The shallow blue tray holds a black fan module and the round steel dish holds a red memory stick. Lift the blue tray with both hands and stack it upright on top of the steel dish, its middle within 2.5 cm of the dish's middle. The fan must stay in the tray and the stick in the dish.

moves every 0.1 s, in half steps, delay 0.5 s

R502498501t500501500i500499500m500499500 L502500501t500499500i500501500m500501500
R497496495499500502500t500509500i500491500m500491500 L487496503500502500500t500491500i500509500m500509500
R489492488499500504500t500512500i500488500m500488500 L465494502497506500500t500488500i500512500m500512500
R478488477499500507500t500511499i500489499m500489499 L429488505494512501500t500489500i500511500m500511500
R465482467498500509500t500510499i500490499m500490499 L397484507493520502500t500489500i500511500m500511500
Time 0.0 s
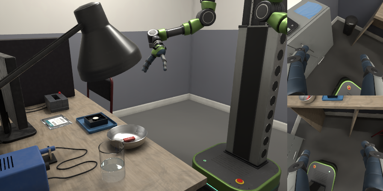C517 R515555564475582449422514561126t500425646i512574647m488574647e597484609 L659555441477574437409507540126t500575645i512426647m488426647e659481543

R456478459498502512500t500511500i500489500m500489500 L373480511492524501500t500489500i500511500m500511500
R451476456497502513500t500512500i500488500m500488500 L360478511492526501500t500489500i500511500m500511500
R452478454497502513500t500512500i500488500m500488500 L358476511492526501500t500489500i500511500m500511500
R452478454497500513500t500512500i500488500m500488500 L358478511492526504500t500489500i500511500m500511500
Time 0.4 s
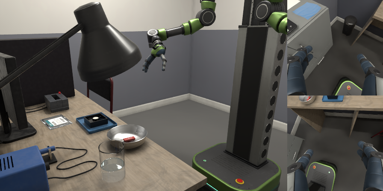C517 R514555563474582449422513561111t500435646i512563647m488563647e596484609 L656555441477574437409507542111t500565646i512436647m488436647e660480544

R452478454497500513500t500512500i500488500m500488500 L359478510492526504500t500489500i500511500m500511500
R452478454496500515500t500512500i500488500m500488500 L357480508492526504500t500489500i500511500m500511500
R452480454496502515500t500512500i500488500m500488500 L356480510490528502500t500489500i500512500m500512500
R452480454497502513500t500512500i500488500m500488500 L356480510490528502500t500488500i500512500m500512500
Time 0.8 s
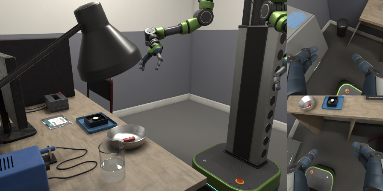C517 R507552557469580448421509561084t500449645i512550647m488550647e593484607 L635552442469571437415510553085t500552646i512449647m488449647e668480548

R452480454497502513500t500512500i500488500m500488500 L358480511490528502500t500488500i500512500m500512500
R451480453497502513500t500512500i500488500m500488500 L358480511493526502500t500487500i500513500m500513500
R451482453497500513500t500503500i500499500m500499500 L357480508492526501500t500488500i500513500m500513500
R451482453497500513500t500508497i500494498m500494498 L356482510493526502500t500495498i500504499m500504499
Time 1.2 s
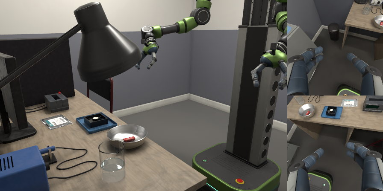C517 R498548549463576447421504561055t500464646i512535647m488535647e587482605 L611548443460568439424512563058t500538646i512463647m488463647e678481543

R452482454497500513500t500504500i500495500m500495500 L356482507492526501500t500487495i500510497m500510497
R451482456497502513500i500496500m500496500 L356482510493526502500t500495499i500504499m500504499
R450482454497502513500t500502501i500497501m500497501 L357482508492526501500t500490497i500508498m500508498
R450484454497502513500t500506498i500495499m500495499 L359484510492528501500t500505502i500498501m500498501
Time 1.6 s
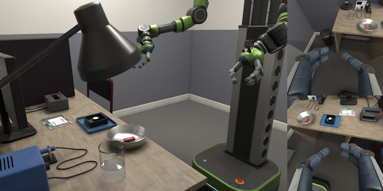C517 R490545541457572446422499562026t500478646i512521647m488521647e581481603 L587545445451565442434515573028t500523646i512477647m488477647e679483531

R451484453496500515500t500514494i500489496m500489496 L357484508492528501500t500505502i500498501m500498501
R451484453497500513500t500503499i500498499m500498499 L357484508493526502500
R451486453497502513500t500495502i500503501m500503501 L357484508493526502500
R451486453497502513500t500492504 L359486510492526501500
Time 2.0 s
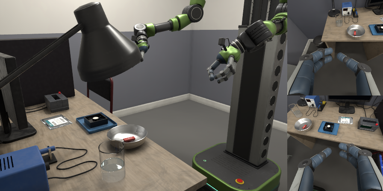C517 R481543533451568445422494562018t500482645i512518646m488518646e574478599 L563543446442562447445518581010t500513643i512486645m488486645e669485519

R452486454497502513500 L359486510492526501500
R452486454497500513500i500501501m500501501 L359486510492526501500
R459488459498500512500 L377486509494522501500
R469490468498500509500 L406488509494518501500
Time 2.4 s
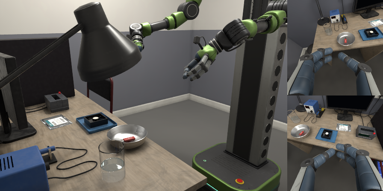C517 R472540525446563444423490563004t500490643i512511645m488511645e567475595 L539540447435559453457522588014t500516645i512485646m488485646e654483507

R481492482 L444492506497512500500
hold
R501494498500500503500
hold
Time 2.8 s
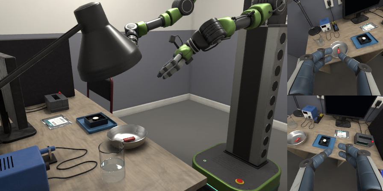C517 R464538517441558444424485563015t500484646i512516646m488516646e558469590 L514539448428557460470527592014t500517645i512485646m488485646e634475497

L503496500
hold
hold
hold
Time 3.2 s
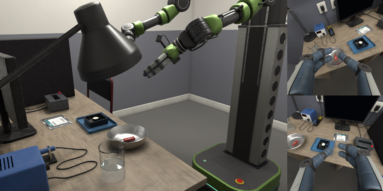C517 R460538513440556443425483564015t500484646i512516647m488516647e552464586 L504538449425556464476528593014t500517645i512485646m488485646e620467491

hold
R506494502 L506496502
hold
R506494502 L506496502
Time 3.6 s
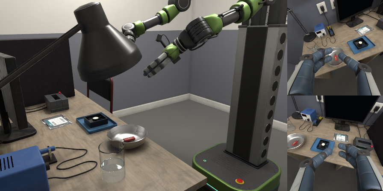C517 R460538513439556444425482564015t500484646i512516647m488516647e552464586 L504538449425556464477528593014t500517645i512485646m488485646e620466491

hold
hold
hold
hold
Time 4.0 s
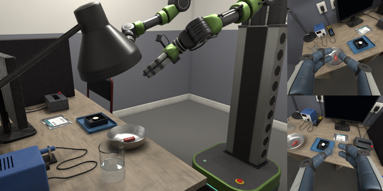C517 R460538513439556444425482564015t500484646i512516647m488516647e552464586 L504538449425556464477528593014t500517645i512485646m488485646e620466491

L504496501
Re498504499 Le498504499
R504496501 L504496501
Re504516501 Le500514500
Re504520501 Le502516501
R503496500e506526502 Le503524503
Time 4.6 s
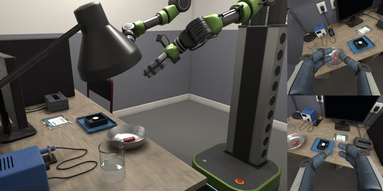C517 R460537513439556444425482564015t500484646i512516647m488516647e553465587 L504538449425556464477528593014t500517645i512485646m488485646e620467491

Re506528502 Le503526503
Re507530503 Le505528504
Re507532503 Le505530504
Re507536503 L502496501e505534504
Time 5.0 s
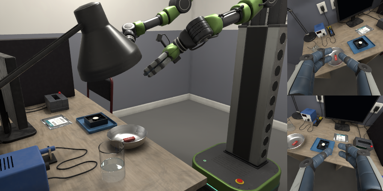C517 R460537513439556444425482564015t500484646i512516647m488516647e554466587 L504537449425556464476528593014t500517645i512485646m488485646e621468492

Re507538503 Le505536504
Re507542503 Le505540504
Re507544503 Le506542502
Re507546503 Le506544502
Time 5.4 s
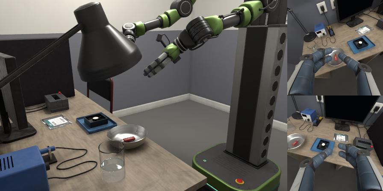C517 R460537513439556444425482564015t500484646i512516647m488516647e556471588 L504537449425556464476528593014t500517645i512485646m488485646e622473493

Re506546502 Le503546503
Re506548502 L503496500e503548503
Re504550501 Le502548501
Re504552501 Le502550501
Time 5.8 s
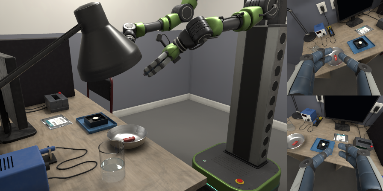C517 R460537513439556444425482564015t500484646i512516647m488516647e558478589 L504537449425556464477528593014t500517645i512485646m488485646e624479493

R502496501e502554501 Le500552500
Re500554500 Le498554499
Re500554500 Le498554499
Re498554499 Le497552497
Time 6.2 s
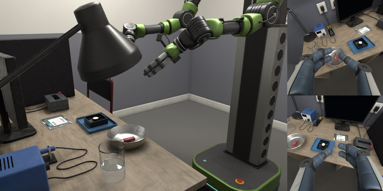C517 R460537513439556444425482564015t500484646i512516647m488516647e560486589 L504537449425556464477528593014t500517645i512485646m488485646e626487494

Re497552497 Le494552498
Re497552497 Le494550498
Re494550498 Le493550497
Re493550497 Le491548495
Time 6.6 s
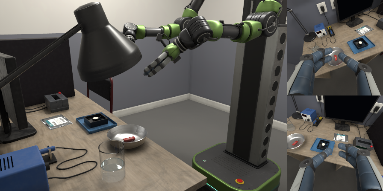C517 R460537513439556444425482564015t500484646i512516647m488516647e561496590 L504537449425556464476528593014t500517645i512485646m488485646e626496495

Re493550497 Le491548495
Re491548495 Le489548494
Re491548495 Le489548494
Re489548494 Le488546493
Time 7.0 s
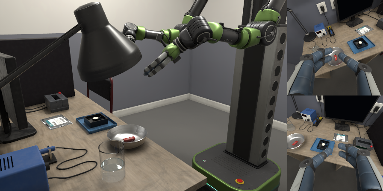C517 R460537513439556444425482564015t500484646i512516647m488516647e561505590 L504537449425556464477528593014t500517645i512485646m488485646e626505495

R503498500e489548494 Le488546493
Re487546494 Le485546493
Re487546494 Le485544493
Re487544494 Le485544493
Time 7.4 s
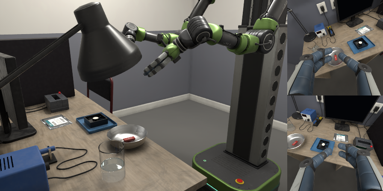C517 R460537513439556444425482564015t500484646i512516647m488516647e560513590 L504537449425556464476528593014t500517645i512485646m488485646e626514494

Re485544493 Le483542492
Re485544493 Le483542492
Re483542492 Le482542491
Re483542492 Le482540491
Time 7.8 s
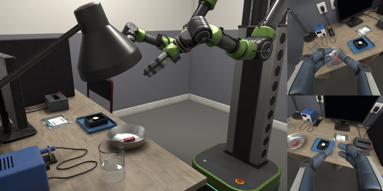C517 R460537513439556444425482564015t500484646i512516647m488516647e559522589 L504537449425556464476528593014t500517645i512485646m488485646e624522493

Re483540492 Le482540491
Re482540493 Le482538491
Re481540492 Le480538489
Re481540492 Le480538489
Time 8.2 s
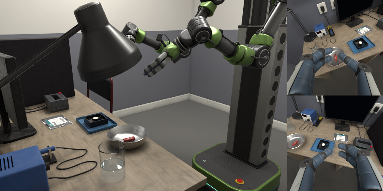C517 R460537513439556444425482564015t500484646i512516647m488516647e557529588 L504537449425556464476528593014t500517645i512485646m488485646e622530492

Re479538491 Le479538488
Re479538491 Le479536488
Re479538491 Le479536488
Re479536491 Le479534488
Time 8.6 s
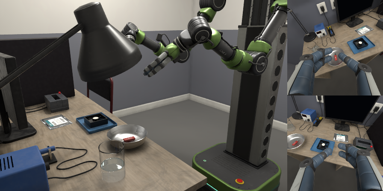C517 R460537513439556444425482564015t500484646i512516647m488516647e554536587 L504537449425556464477528593014t500517645i512485646m488485646e619537491

Re481532492 Le480530489
R503498500e483528492 Le482526491
Re485524493 Le483522492
Re485522493 Le485522493
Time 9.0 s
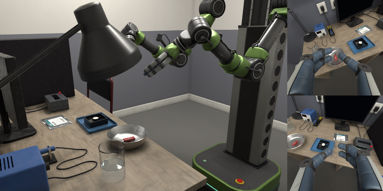C517 R460537513439556444425482564015t500484646i512516647m488516647e551543586 L504537449425556464477528593014t500517645i512485646m488485646e617543489

Re487520494 L502500501e485520493
Re487518494 Le488516493
R502500501e488516496 Le489514494
Re491514495 Le489512494
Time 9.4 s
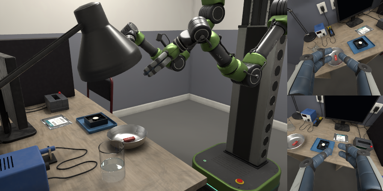C517 R460537513439556444425482564015t500484646i512516647m488516647e548549585 L504537449425556464476528593014t500517645i512485646m488485646e613549488

Re491512495 Le491512495
hold
R504500501e494508498 L503500500e493508497
Re495506496 Le495506496
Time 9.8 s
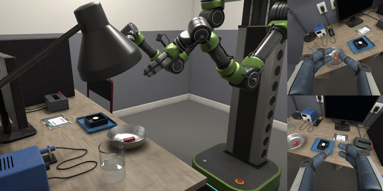C517 R460537513439556444425482564015t500484646i512516647m488516647e546552584 L504537449425556464476528593014t500517645i512485646m488485646e611552486

hold
hold
hold
hold
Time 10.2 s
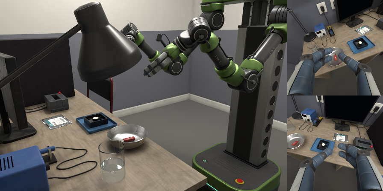C517 R460537513439556444425482564015t500484646i512516647m488516647e545555583 L504537449425556464477528593014t500517645i512485646m488485646e610554486

hold
Re497502497 Le497502497
R502498501
Re493506497 Le493506497
Re491508495 L503496500e489508494
R503496500e488512493 Le488512493
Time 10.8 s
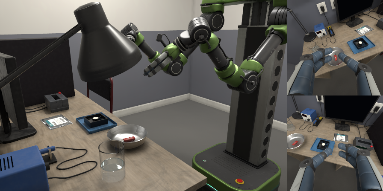C517 R460537513439556444425482564015t500484646i512516647m488516647e544556583 L504537449425556464476528593014t500517645i512485646m488485646e609555485

Re485514493 Le486514492
Re485516493 Le485514493
Re483518492 L502496501e483516492
Re481518492 Le482518491
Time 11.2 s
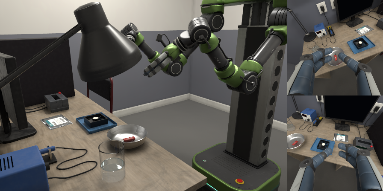C517 R460537513439556444425482564015t500484646i512516647m488516647e544556583 L504537449425556464476528593014t500517645i512485646m488485646e609556485

Re479520491 Le480520489
Re479522491 Le479520488
Re478522490 Le479520488
Re478522490 Le479520488
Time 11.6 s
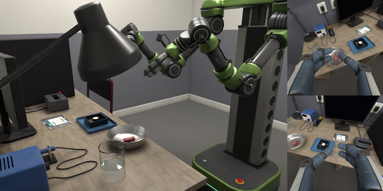C517 R460537513439556444425482564015t500484646i512516647m488516647e542559582 L504537449425556464476528593014t500517645i512485646m488485646e607558484

Re478520490 Le479520488
Re478520490 Le479520488
Re478520490 Le479520488
Re478520490 Le479518488
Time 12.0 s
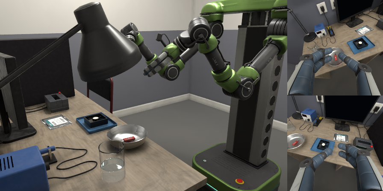C517 R460537513439556444425482564015t500484646i512516647m488516647e539562580 L504537449425556464477528593014t500517645i512485646m488485646e604562482

Re479518491 Le479518488
Re479518491 Le480516489
Re479516491 Le480516489
Re479516491 Le480516489
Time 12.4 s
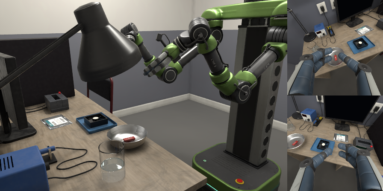C517 R460537513439556444425482564015t500484646i512516647m488516647e535566579 L504537449425556464476528593014t500517645i512485646m488485646e601565481

Re481516492 Le480516489
Re481516492 Le482514491
Re482514491 Le483514492
Re485512493 Le486512492
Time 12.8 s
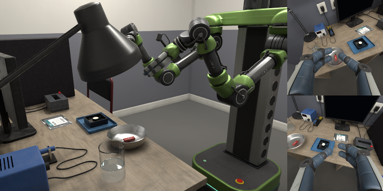C517 R460537513439556444425482564015t500484646i512516647m488516647e532569577 L504537449425556464477528593014t500517645i512485646m488485646e597568479

Re487512494 L504500501e488510493
Re489510494 Le489508494
R503500500e491508495 Le491508495
Re493506497 Le493506497
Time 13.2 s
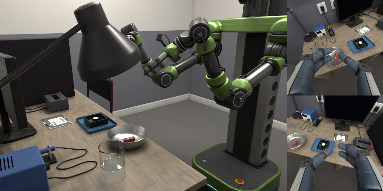C517 R460537513439556444425482564015t500484646i512516647m488516647e528572576 L504537449425556464477528593014t500517645i512485646m488485646e594571477

hold
R502500501e497506497 Le497504497
L502500501
hold
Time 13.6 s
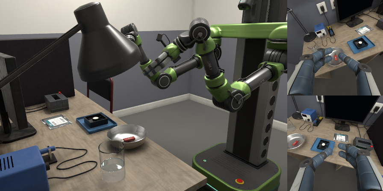C517 R460537513439556444425482564015t500484646i512516647m488516647e526574575 L505537449425556464477528593014t500517645i512485646m488485646e592573476

hold
hold
R492512488502498501500 L482512503498500499500
R474528474505496504500 L458528507497502497500
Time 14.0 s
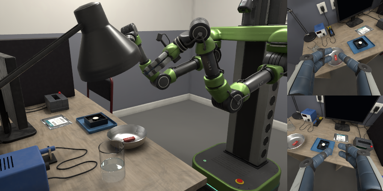C517 R460537513439556444425482564015t500484646i512516647m488516647e525574575 L505537449425556464476528593014t500517645i512485646m488485646e591573475

R454552455508492506500 L424550511495504496500
R438570443509488508500 L401566515495506496500
R432584435511486509500 L388578518494506498500
R432590435512484510500 L387584519493506497500
R435594437514484511500 L390590519493506497500
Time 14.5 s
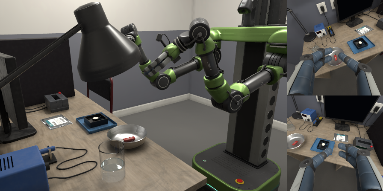C517 R460537513439556444425482564015t500484646i512516647m488516647e525575575 L504537449425556464476529593014t500517645i512485646m488485646e591574475

R437598441514484511500 L394596517493506497500
R443604446512486510500 L401606515493506497500
R446606452512486510500 L410610513493506497500
R457606461512486510500 L426610510493506497500
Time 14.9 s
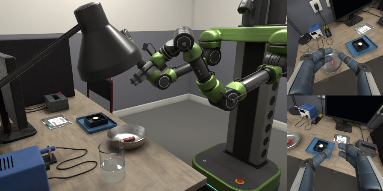C517 R451548505441557443422477558015t500484646i512516647m488516647e525573572 L489547451426557465480531593014t500517645i512485646m488485646e588573480

R467596468511488509500 L441602506494504498500
R481576479508490509500 L461582504496504499500
R490552487 L478558502
R497530495 L493532499
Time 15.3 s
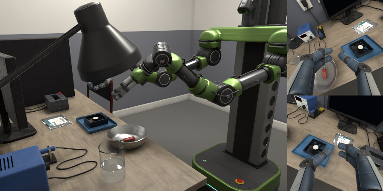C517 R440564494443558442419468549015t500484646i512516647m488516647e525568569 L471563454426558465484535592014t500517645i512485646m488485646e584568485

R501512498502498501500 L500514500
L503502500500500500500
hold
hold
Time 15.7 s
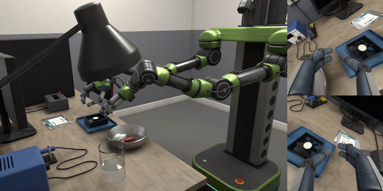C517 R433581488444559441417462540015t500484646i512516647m488516647e524562567 L459580455427558465487539591014t500517645i512485646m488485646e582562487

hold
hold
hold
L507498501
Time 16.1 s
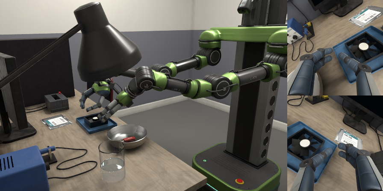C517 R432585487444558441417460538015t500484646i512516647m488516647e524561566 L458585455426558465488539591014t500517645i512485646m488485646e582561487

hold
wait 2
L504498501
hold
hold
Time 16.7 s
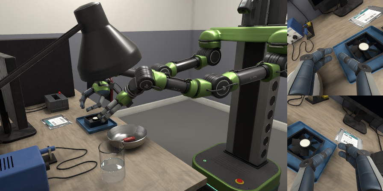C517 R432585487444559441417460538015t500484646i512516647m488516647e524561566 L458585455427558465488539591014t500517645i512485646m488485646e581561487

R504500501 L504500501
R507506501501502498500 L504504501498502499500
R507510501 L506508499500502497500
R507512501504500498500 L506510499
R506512499 L506512499500500497500
R506510499504500498500 L506512499500502497500
R507512501 L506512499500502497500
R507512501 L506512499
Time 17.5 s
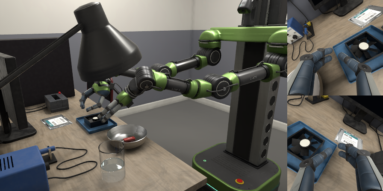C517 R432585487444559441417460538015t500484646i512516647m488516647e524561566 L458585455427558465488540591014t500517645i512485646m488485646e582561487

R506514502 L504512501
R504512501 L504514501
R504512501 L506514502
R504512501 L506514502
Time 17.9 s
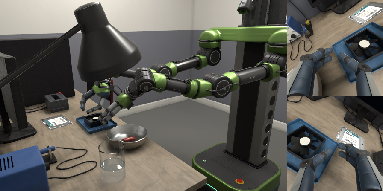C517 R433587487445560442416460538015t500484646i512516647m488516647e524561566 L458587455427559465489540591014t500517645i512485646m488485646e581560487

R504512501 L506512502
R504512501 L504512501
R504512501 L504512501
R504514501 L504514501
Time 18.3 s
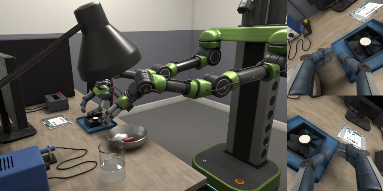C517 R433590487445561443416460538015t500484646i512516647m488516647e525562566 L458590455428560466490540591014t500517645i512485646m488485646e581559487

R504510501 L507510501
L507510501
R503498503t500499500 L506498499t500501501
Rt500498500
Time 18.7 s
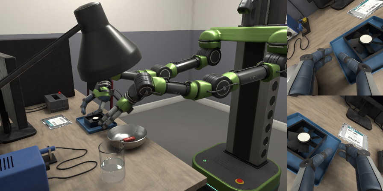C517 R433592487445561443416460538015t500484646i512516647m488516647e525562566 L458592455428560466490540591014t500517645i512485646m488485646e582561487

R503496503
Lt500502501
Rt500498501 L504498501t500502501
hold
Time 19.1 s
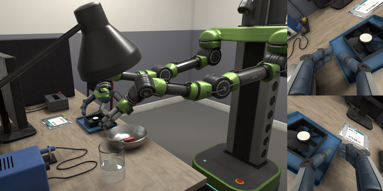C517 R433593487445561443417460538014t500485645i512516647m488516647e525563566 L458593455427559466490540591013t500515645i512485646m488485646e582561487

R504500501t500504500i500495500m500495500 L504500501t500496500i500504500m500504500
R506506499t500505500 L506506502t500495500
R506510499t500505500i500495500m500495500 L506510502t500495500
R506510499t500505500i500494500m500494500 L506510502t500495500i500504500m500504500
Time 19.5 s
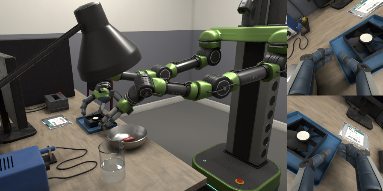C517 R433593487445561443416460538015t500484645i512516647m488516647e525563566 L458593455428560466490540591014t500516645i512485646m488485646e582561487

R504510501t500504500i500495500m500495500 L504510501t500501500i500504500m500504500
Rt500504501i500494500m500497500 Lt500502500i500504500m500504500
Rt500501500i500498499m500497499 L504508498i500504500m500504500
Rt500504497i500495497m500493496 Li500504500m500504500
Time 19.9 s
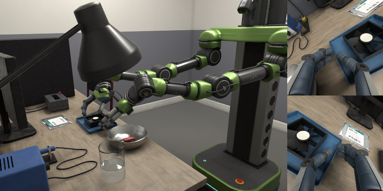C517 R433594487445561443416460538007t500488645i512512647m488512647e525563566 L458594455428560466490540591007t500512645i512488646m488488646e582560487

Rt500509494i500492495m500489494 Lt500499500i500501499m500501499
Rt500510494i500491495m500488494 Lt500493497i500504497m500504497
Rm500488495 Lt500489495i500507496m500508496
Rt500509496i500493497 Li500507497m500509496
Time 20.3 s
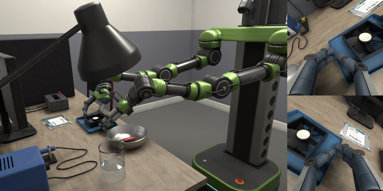C517 R433594487445561443416460538000t500494645i512506647m488509647e525563566 L458594455427559466490540591000t500509644i512492646m488492646e582561487

Lt500491496
R504496501 L507496498m500509496
R504488501 L507488498
R504474501 L507476498
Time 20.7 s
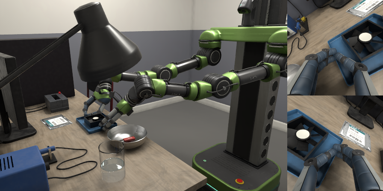C517 R433595487445561443416460538000t500496643i512503644m488507646e525563566 L458595455427560466490540591000t500506643i512496645m488494645e582561487

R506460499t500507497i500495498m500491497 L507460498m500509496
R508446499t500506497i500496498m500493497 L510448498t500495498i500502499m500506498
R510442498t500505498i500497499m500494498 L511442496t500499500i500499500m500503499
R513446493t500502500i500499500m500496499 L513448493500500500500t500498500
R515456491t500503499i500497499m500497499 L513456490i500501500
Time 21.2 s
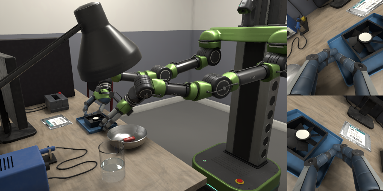C517 R433594487445561443416460538000t500495643i512502644m488507646e525563566 L458594455428560466490540591000t500506643i512498644m488494645e582561487

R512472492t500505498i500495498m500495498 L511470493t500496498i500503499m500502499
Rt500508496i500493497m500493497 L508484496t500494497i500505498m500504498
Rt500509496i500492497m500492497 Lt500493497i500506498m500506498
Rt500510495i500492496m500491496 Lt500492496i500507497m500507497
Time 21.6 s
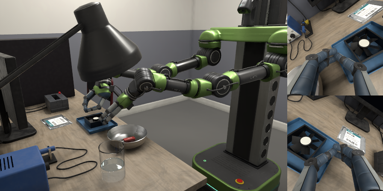C517 R434586486445561443416460538000t500496643i512503645m488504645e525561565 L458586454428560466490540591000t500505643i512496645m488497645e581559487

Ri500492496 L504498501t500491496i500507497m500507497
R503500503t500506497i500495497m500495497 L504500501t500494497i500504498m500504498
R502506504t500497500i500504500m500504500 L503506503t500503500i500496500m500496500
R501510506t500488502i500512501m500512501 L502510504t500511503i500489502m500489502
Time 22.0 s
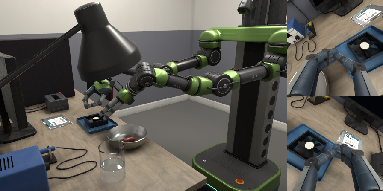C517 R435582485445561443416460538000t500497643i512503645m488503645e525559564 L459582453428560466490540591000t500504643i512496645m488497645e581558486

R501512506t500486502i500513501m500512501 L503514505t500513503i500489502m500488502
R501512506i500510502 L503512505
R501512506t500495501 L503512505
R501512506t500499500i500501500 L502512504i500498500
R501512506500498500500 L502514504
R499512504 L503514503500498500500
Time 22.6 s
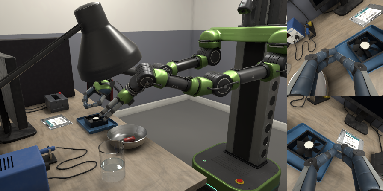C517 R434583485445561443416460538000t500493644i512507645m488507646e525560565 L459583453428560466490540591000t500507643i512493645m488493645e582558486

R499512504 L503514503
R502512504 L503512503
R505512504 L504512501
R506512502 L504512501
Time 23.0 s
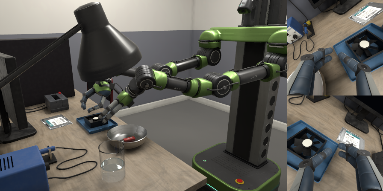C517 R434585486445561443416460538016t500483645i512516647m488516646e525560565 L459585454428560466490540591015t500517646i512485647m488485647e582559486

R504512501 L504514501
R504512501 L504512501
R504512501 L506512502
R504512501 L506512502
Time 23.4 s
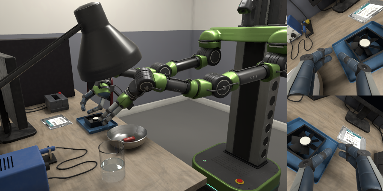C517 R433588487446561442416460537015t500483645i512515646m488516646e524559566 L459588454428560465489540591015t500517646i512485647m488484647e582560487

R504512501 L506512502
R504512501 L504512501
R504512501 L504512501
R504512501 L504512501
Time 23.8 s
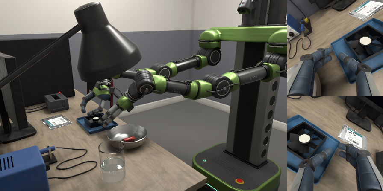C517 R433590487446561442416460537015t500483645i512515646m488516646e525561566 L459590454428560465489540591015t500517646i512485647m488484647e582561487

hold
R504498501t500500501 L504498501
Rt500499501
hold
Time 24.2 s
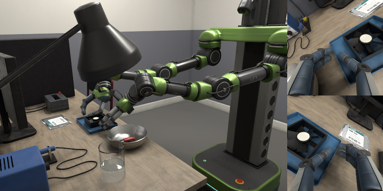C517 R433593487446561442416460537015t500483645i512515646m488516646e525561566 L459593454428560465489540591015t500517646i512485647m488484647e582562487

Rt500498501 L506498499
hold
Lt500502501
Rt500504500i500496500m500495500 Lt500496500i500505500m500505500
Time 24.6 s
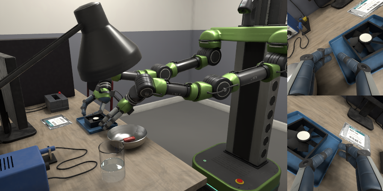C517 R433593486446561442416460537014t500485645i512515646m488516646e525561566 L459593455428560465489540591014t500515645i512485647m488484647e582562487

R506504502t500505500 L504504501t500495500
R506508502t500505500i500496500m500495500 L504508501t500495500i500505500m500505500
R506510502t500505500i500496500m500495500 L503510503t500495500i500505500m500506500
R504510501t500504500i500496500m500495500 L503510503t500495500i500505500m500506500
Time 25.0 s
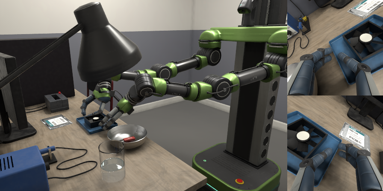C517 R433593487446561442416460537014t500484645i512515646m488516646e525561566 L459593454428560465489540591014t500516645i512485647m488484647e582562487

Rt500504500i500496500m500495500 Lt500501500i500505500m500506500
Ri500496500m500495500 L504508498t500499499i500501499m500501499
R503506500t500498501i500496500m500500499 Lt500495498i500503498m500504498
Rt500502499i500498499m500496498 Lt500489495i500507496m500508495
Rt500507496i500495497m500492496 Lt500488494i500508496m500510495
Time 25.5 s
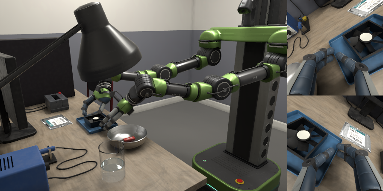C517 R433594487446561442416460537003t500491645i512511646m488510647e525562566 L459594454428560465489540591003t500510645i512490647m488490647e582563487

Rt500512494i500492496m500487495
Ri500492496 Li500506497m500511495
Lt500490495
R503500503m500488495 L507500498
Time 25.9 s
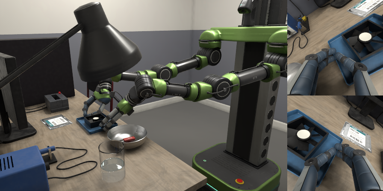C517 R433594487446561442416460537000t500494645i512506646m488508647e525562566 L458594455428560465489540591000t500507644i512494646m488494647e582562487

R503492503 L507492498
R504482501 L507482498
R504466501 L505466497
R507452501 L507452495
R508442499499500502500 L509442495
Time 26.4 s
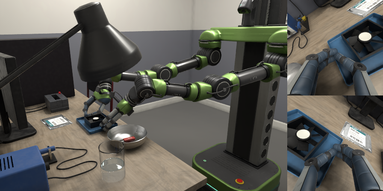C517 R433595486446561442416460537000t500496644i512503644m488507647e525562566 L458595455428560465489540591000t500505643i512498644m488494646e582562487

R511444496 L513444493
R513450493 L514450488
R513464493 L514464488
hold
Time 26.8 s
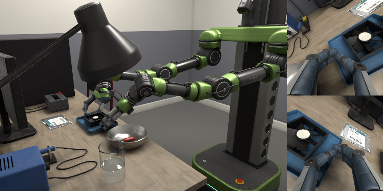C517 R433592486446561443416460537000t500496644i512503644m488507646e525562565 L458592454428560465490540591000t500505643i512498644m488494646e582562487

R506490499
L506496499
R503496503
hold
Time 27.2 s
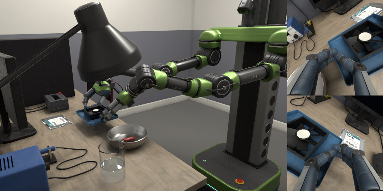C517 R435584485446561442416460537000t500495644i512503644m488506646e525560565 L460584453428560465489540591000t500505643i512498644m488494646e582560486

R504494501 L507496498
R513492493 L516492490
R525486479 L527488476
R545482457 L548484454
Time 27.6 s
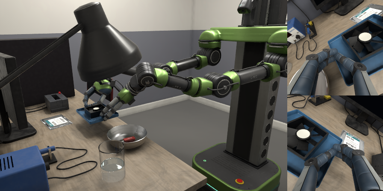C517 R435582484446561442416460537000t500495644i512503644m488506646e525559564 L460582453428560465489540591000t500505643i512498644m488494646e582559486

R560480438 L563482435
R575484422 L576484418
R583486413 L584488408
R588492409 L588492404
R588496406 L590498403
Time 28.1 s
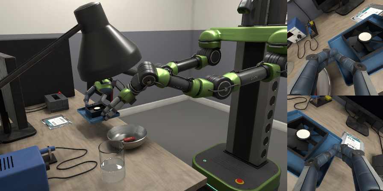C517 R437581482446561442416460537000t500495644i512503644m488506646e526560563 L462581451428560465490540591000t500505643i512498644m488494646e582561485

R587502408 L589502405
R585508410 L588510406
R577514421 L578514416
R564518433 L566518430
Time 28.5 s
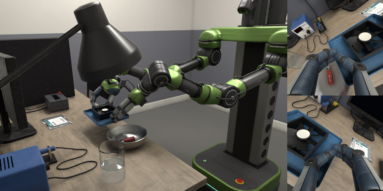C517 R449579470446561442416460537000t500495644i512503644m488506646e531564557 L474579438428560465489540591000t500505643i512498644m488494646e587569479

R546518455 L547520451
R530518473 L532518469
R516512487 L518512484500500500500
hold
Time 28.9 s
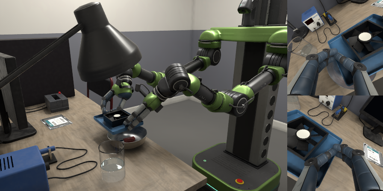C517 R463580454446561442416460537000t500495644i512503644m488506646e538567549 L488580423428560465490540591000t500505643i512498644m488495646e594575470

L504500498
hold
hold
hold
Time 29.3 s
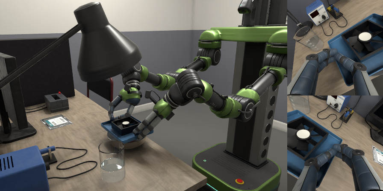C517 R470583446446561442416460537000t500495644i512503644m488506646e543569544 L495583415428560465490540591000t500505643i512498644m488495646e599579466

R501502506 L502502501
R501506506 L502506501
R501510506 L502512501
R499512504 L502512501
R499512504 L502512501
R499512504 L502512501
R501514506 L502514501
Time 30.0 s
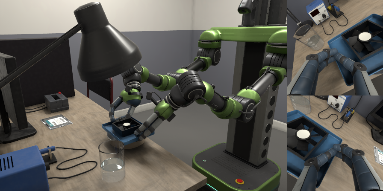C517 R471583445446561442416460537000t500495644i512503644m488506646e544569544 L496583414428560465490540591000t500505643i512498644m488495646e600580465

R500498503 L502498501t500490496
hold
Lt500491496
hold
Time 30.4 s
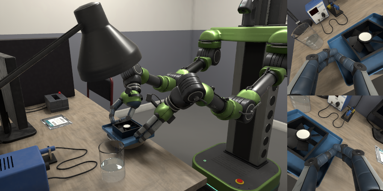C517 R471585446445561442416460537000t500495644i512503644m488506646e544570544 L496585414428560465490540591000t500505643i512498644m488494646e600581465

hold
hold
Rt500507497i500497499m500493497 Lt500494497i500503498m500507497
Rt500501500i500499500m500499500 Lt500499500i500501500m500501500
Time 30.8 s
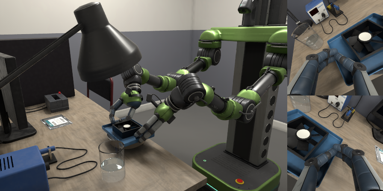C517 R471585446445561442416460537000t500496644i512503644m488507647e544570544 L496585414428560465489540591000t500505644i512498644m488494646e600581465

Rt500499500i500501500m500501500 Lt500501500i500499500m500499500
Rt500498500i500502500m500503500 Lt500502500i500497500m500498500
Rt500497500i500504500m500504500 Lt500504500i500496500m500496500
Rt500493500i500507500m500507500 Lt500507501i500493501m500493500
Rt500490501i500508501m500506500 Lt500510501i500492501m500493500
Rt500488501i500507501 L502500501t500511502i500493502
Rt500488502i500505501 Lt500512502i500495501
Rt500489502i500503501 Lt500511503i500497501
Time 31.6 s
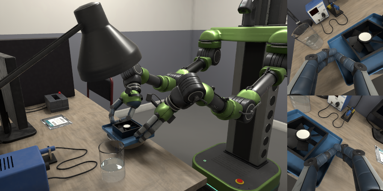C517 R471585446445561442416460537000t500494644i512505645m488509647e544570544 L496585414428560465489540591000t500507644i512496644m488492646e600581465

R502502501t500490503 L500502503t500511503
R502500501t500491503 L499500504
R502492501t500491503 L499492504t500510503i500499500
R504478501t500492503 L499478504t500509503
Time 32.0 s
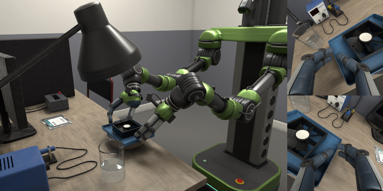C517 R471585446445561442416460537009t500487643i512513646m488515647e544570544 L496585414428560465489540591009t500512643i512487646m488485646e600581465

R507458503 L503458505502500501500
R514428508t500497502 L512430510505496504500
R527406521t500505499 L529406518509492505500t500495499
R545398536t500507498 L550398530514488508500t500493498
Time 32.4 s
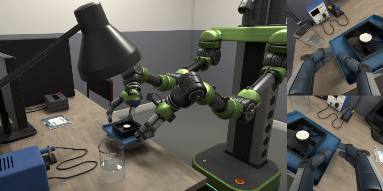C517 R470584446445560442416460537015t500483645i512515646m488515647e544570544 L496584414428560465489540591014t500517644i512486646m488485646e600580465

R563408553 L571408539518484509500t500493498
R577426567t500503499 L590428547521484512500t500496499
R580448572 L595446551520484511500t500498500
R571466565 L585466545515486510500
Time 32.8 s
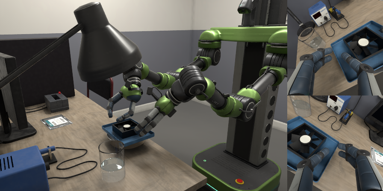C517 R471577447446561442416460537022t500476647i512515646m488515647e543568544 L497577414428560465488538592023t500525647i512485646m488485646e600578464

R554480548 L562480532512490507500
R530490527 L535490518
hold
hold
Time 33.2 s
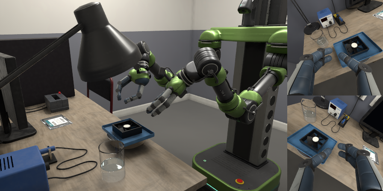C517 R481562455445561442416460537015t500483645i512515646m488515647e544571544 L508563420427559465478528593015t500517645i512485646m488485646e602581464

hold
hold
hold
hold
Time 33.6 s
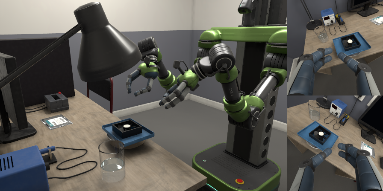C517 R489559462445561442416460537015t500483645i512515646m488515647e547579546 L518559425427558465472521594015t500517645i512485646m488485646e606589464

R500500503 L500498503
R497500503 L497498503
hold
hold
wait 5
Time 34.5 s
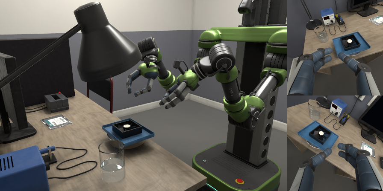C517 R489559463446561442416460537015t500483645i512515646m488515647e547579546 L518559426427559465472521594015t500517645i512485646m488485646e606589465

hold
hold
hold
hold
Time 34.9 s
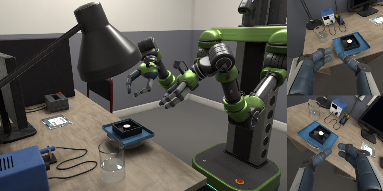C517 R489559463446561442416460537015t500483645i512515646m488515647e547579546 L518559426427559465472521594015t500517645i512485646m488485646e606589465

hold
hold
hold
hold
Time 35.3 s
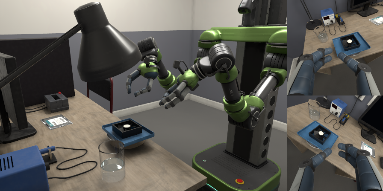C517 R489559463446561442416460537015t500483645i512515646m488515647e547579546 L518559426427559465472521594015t500517645i512485646m488485646e606589465

done
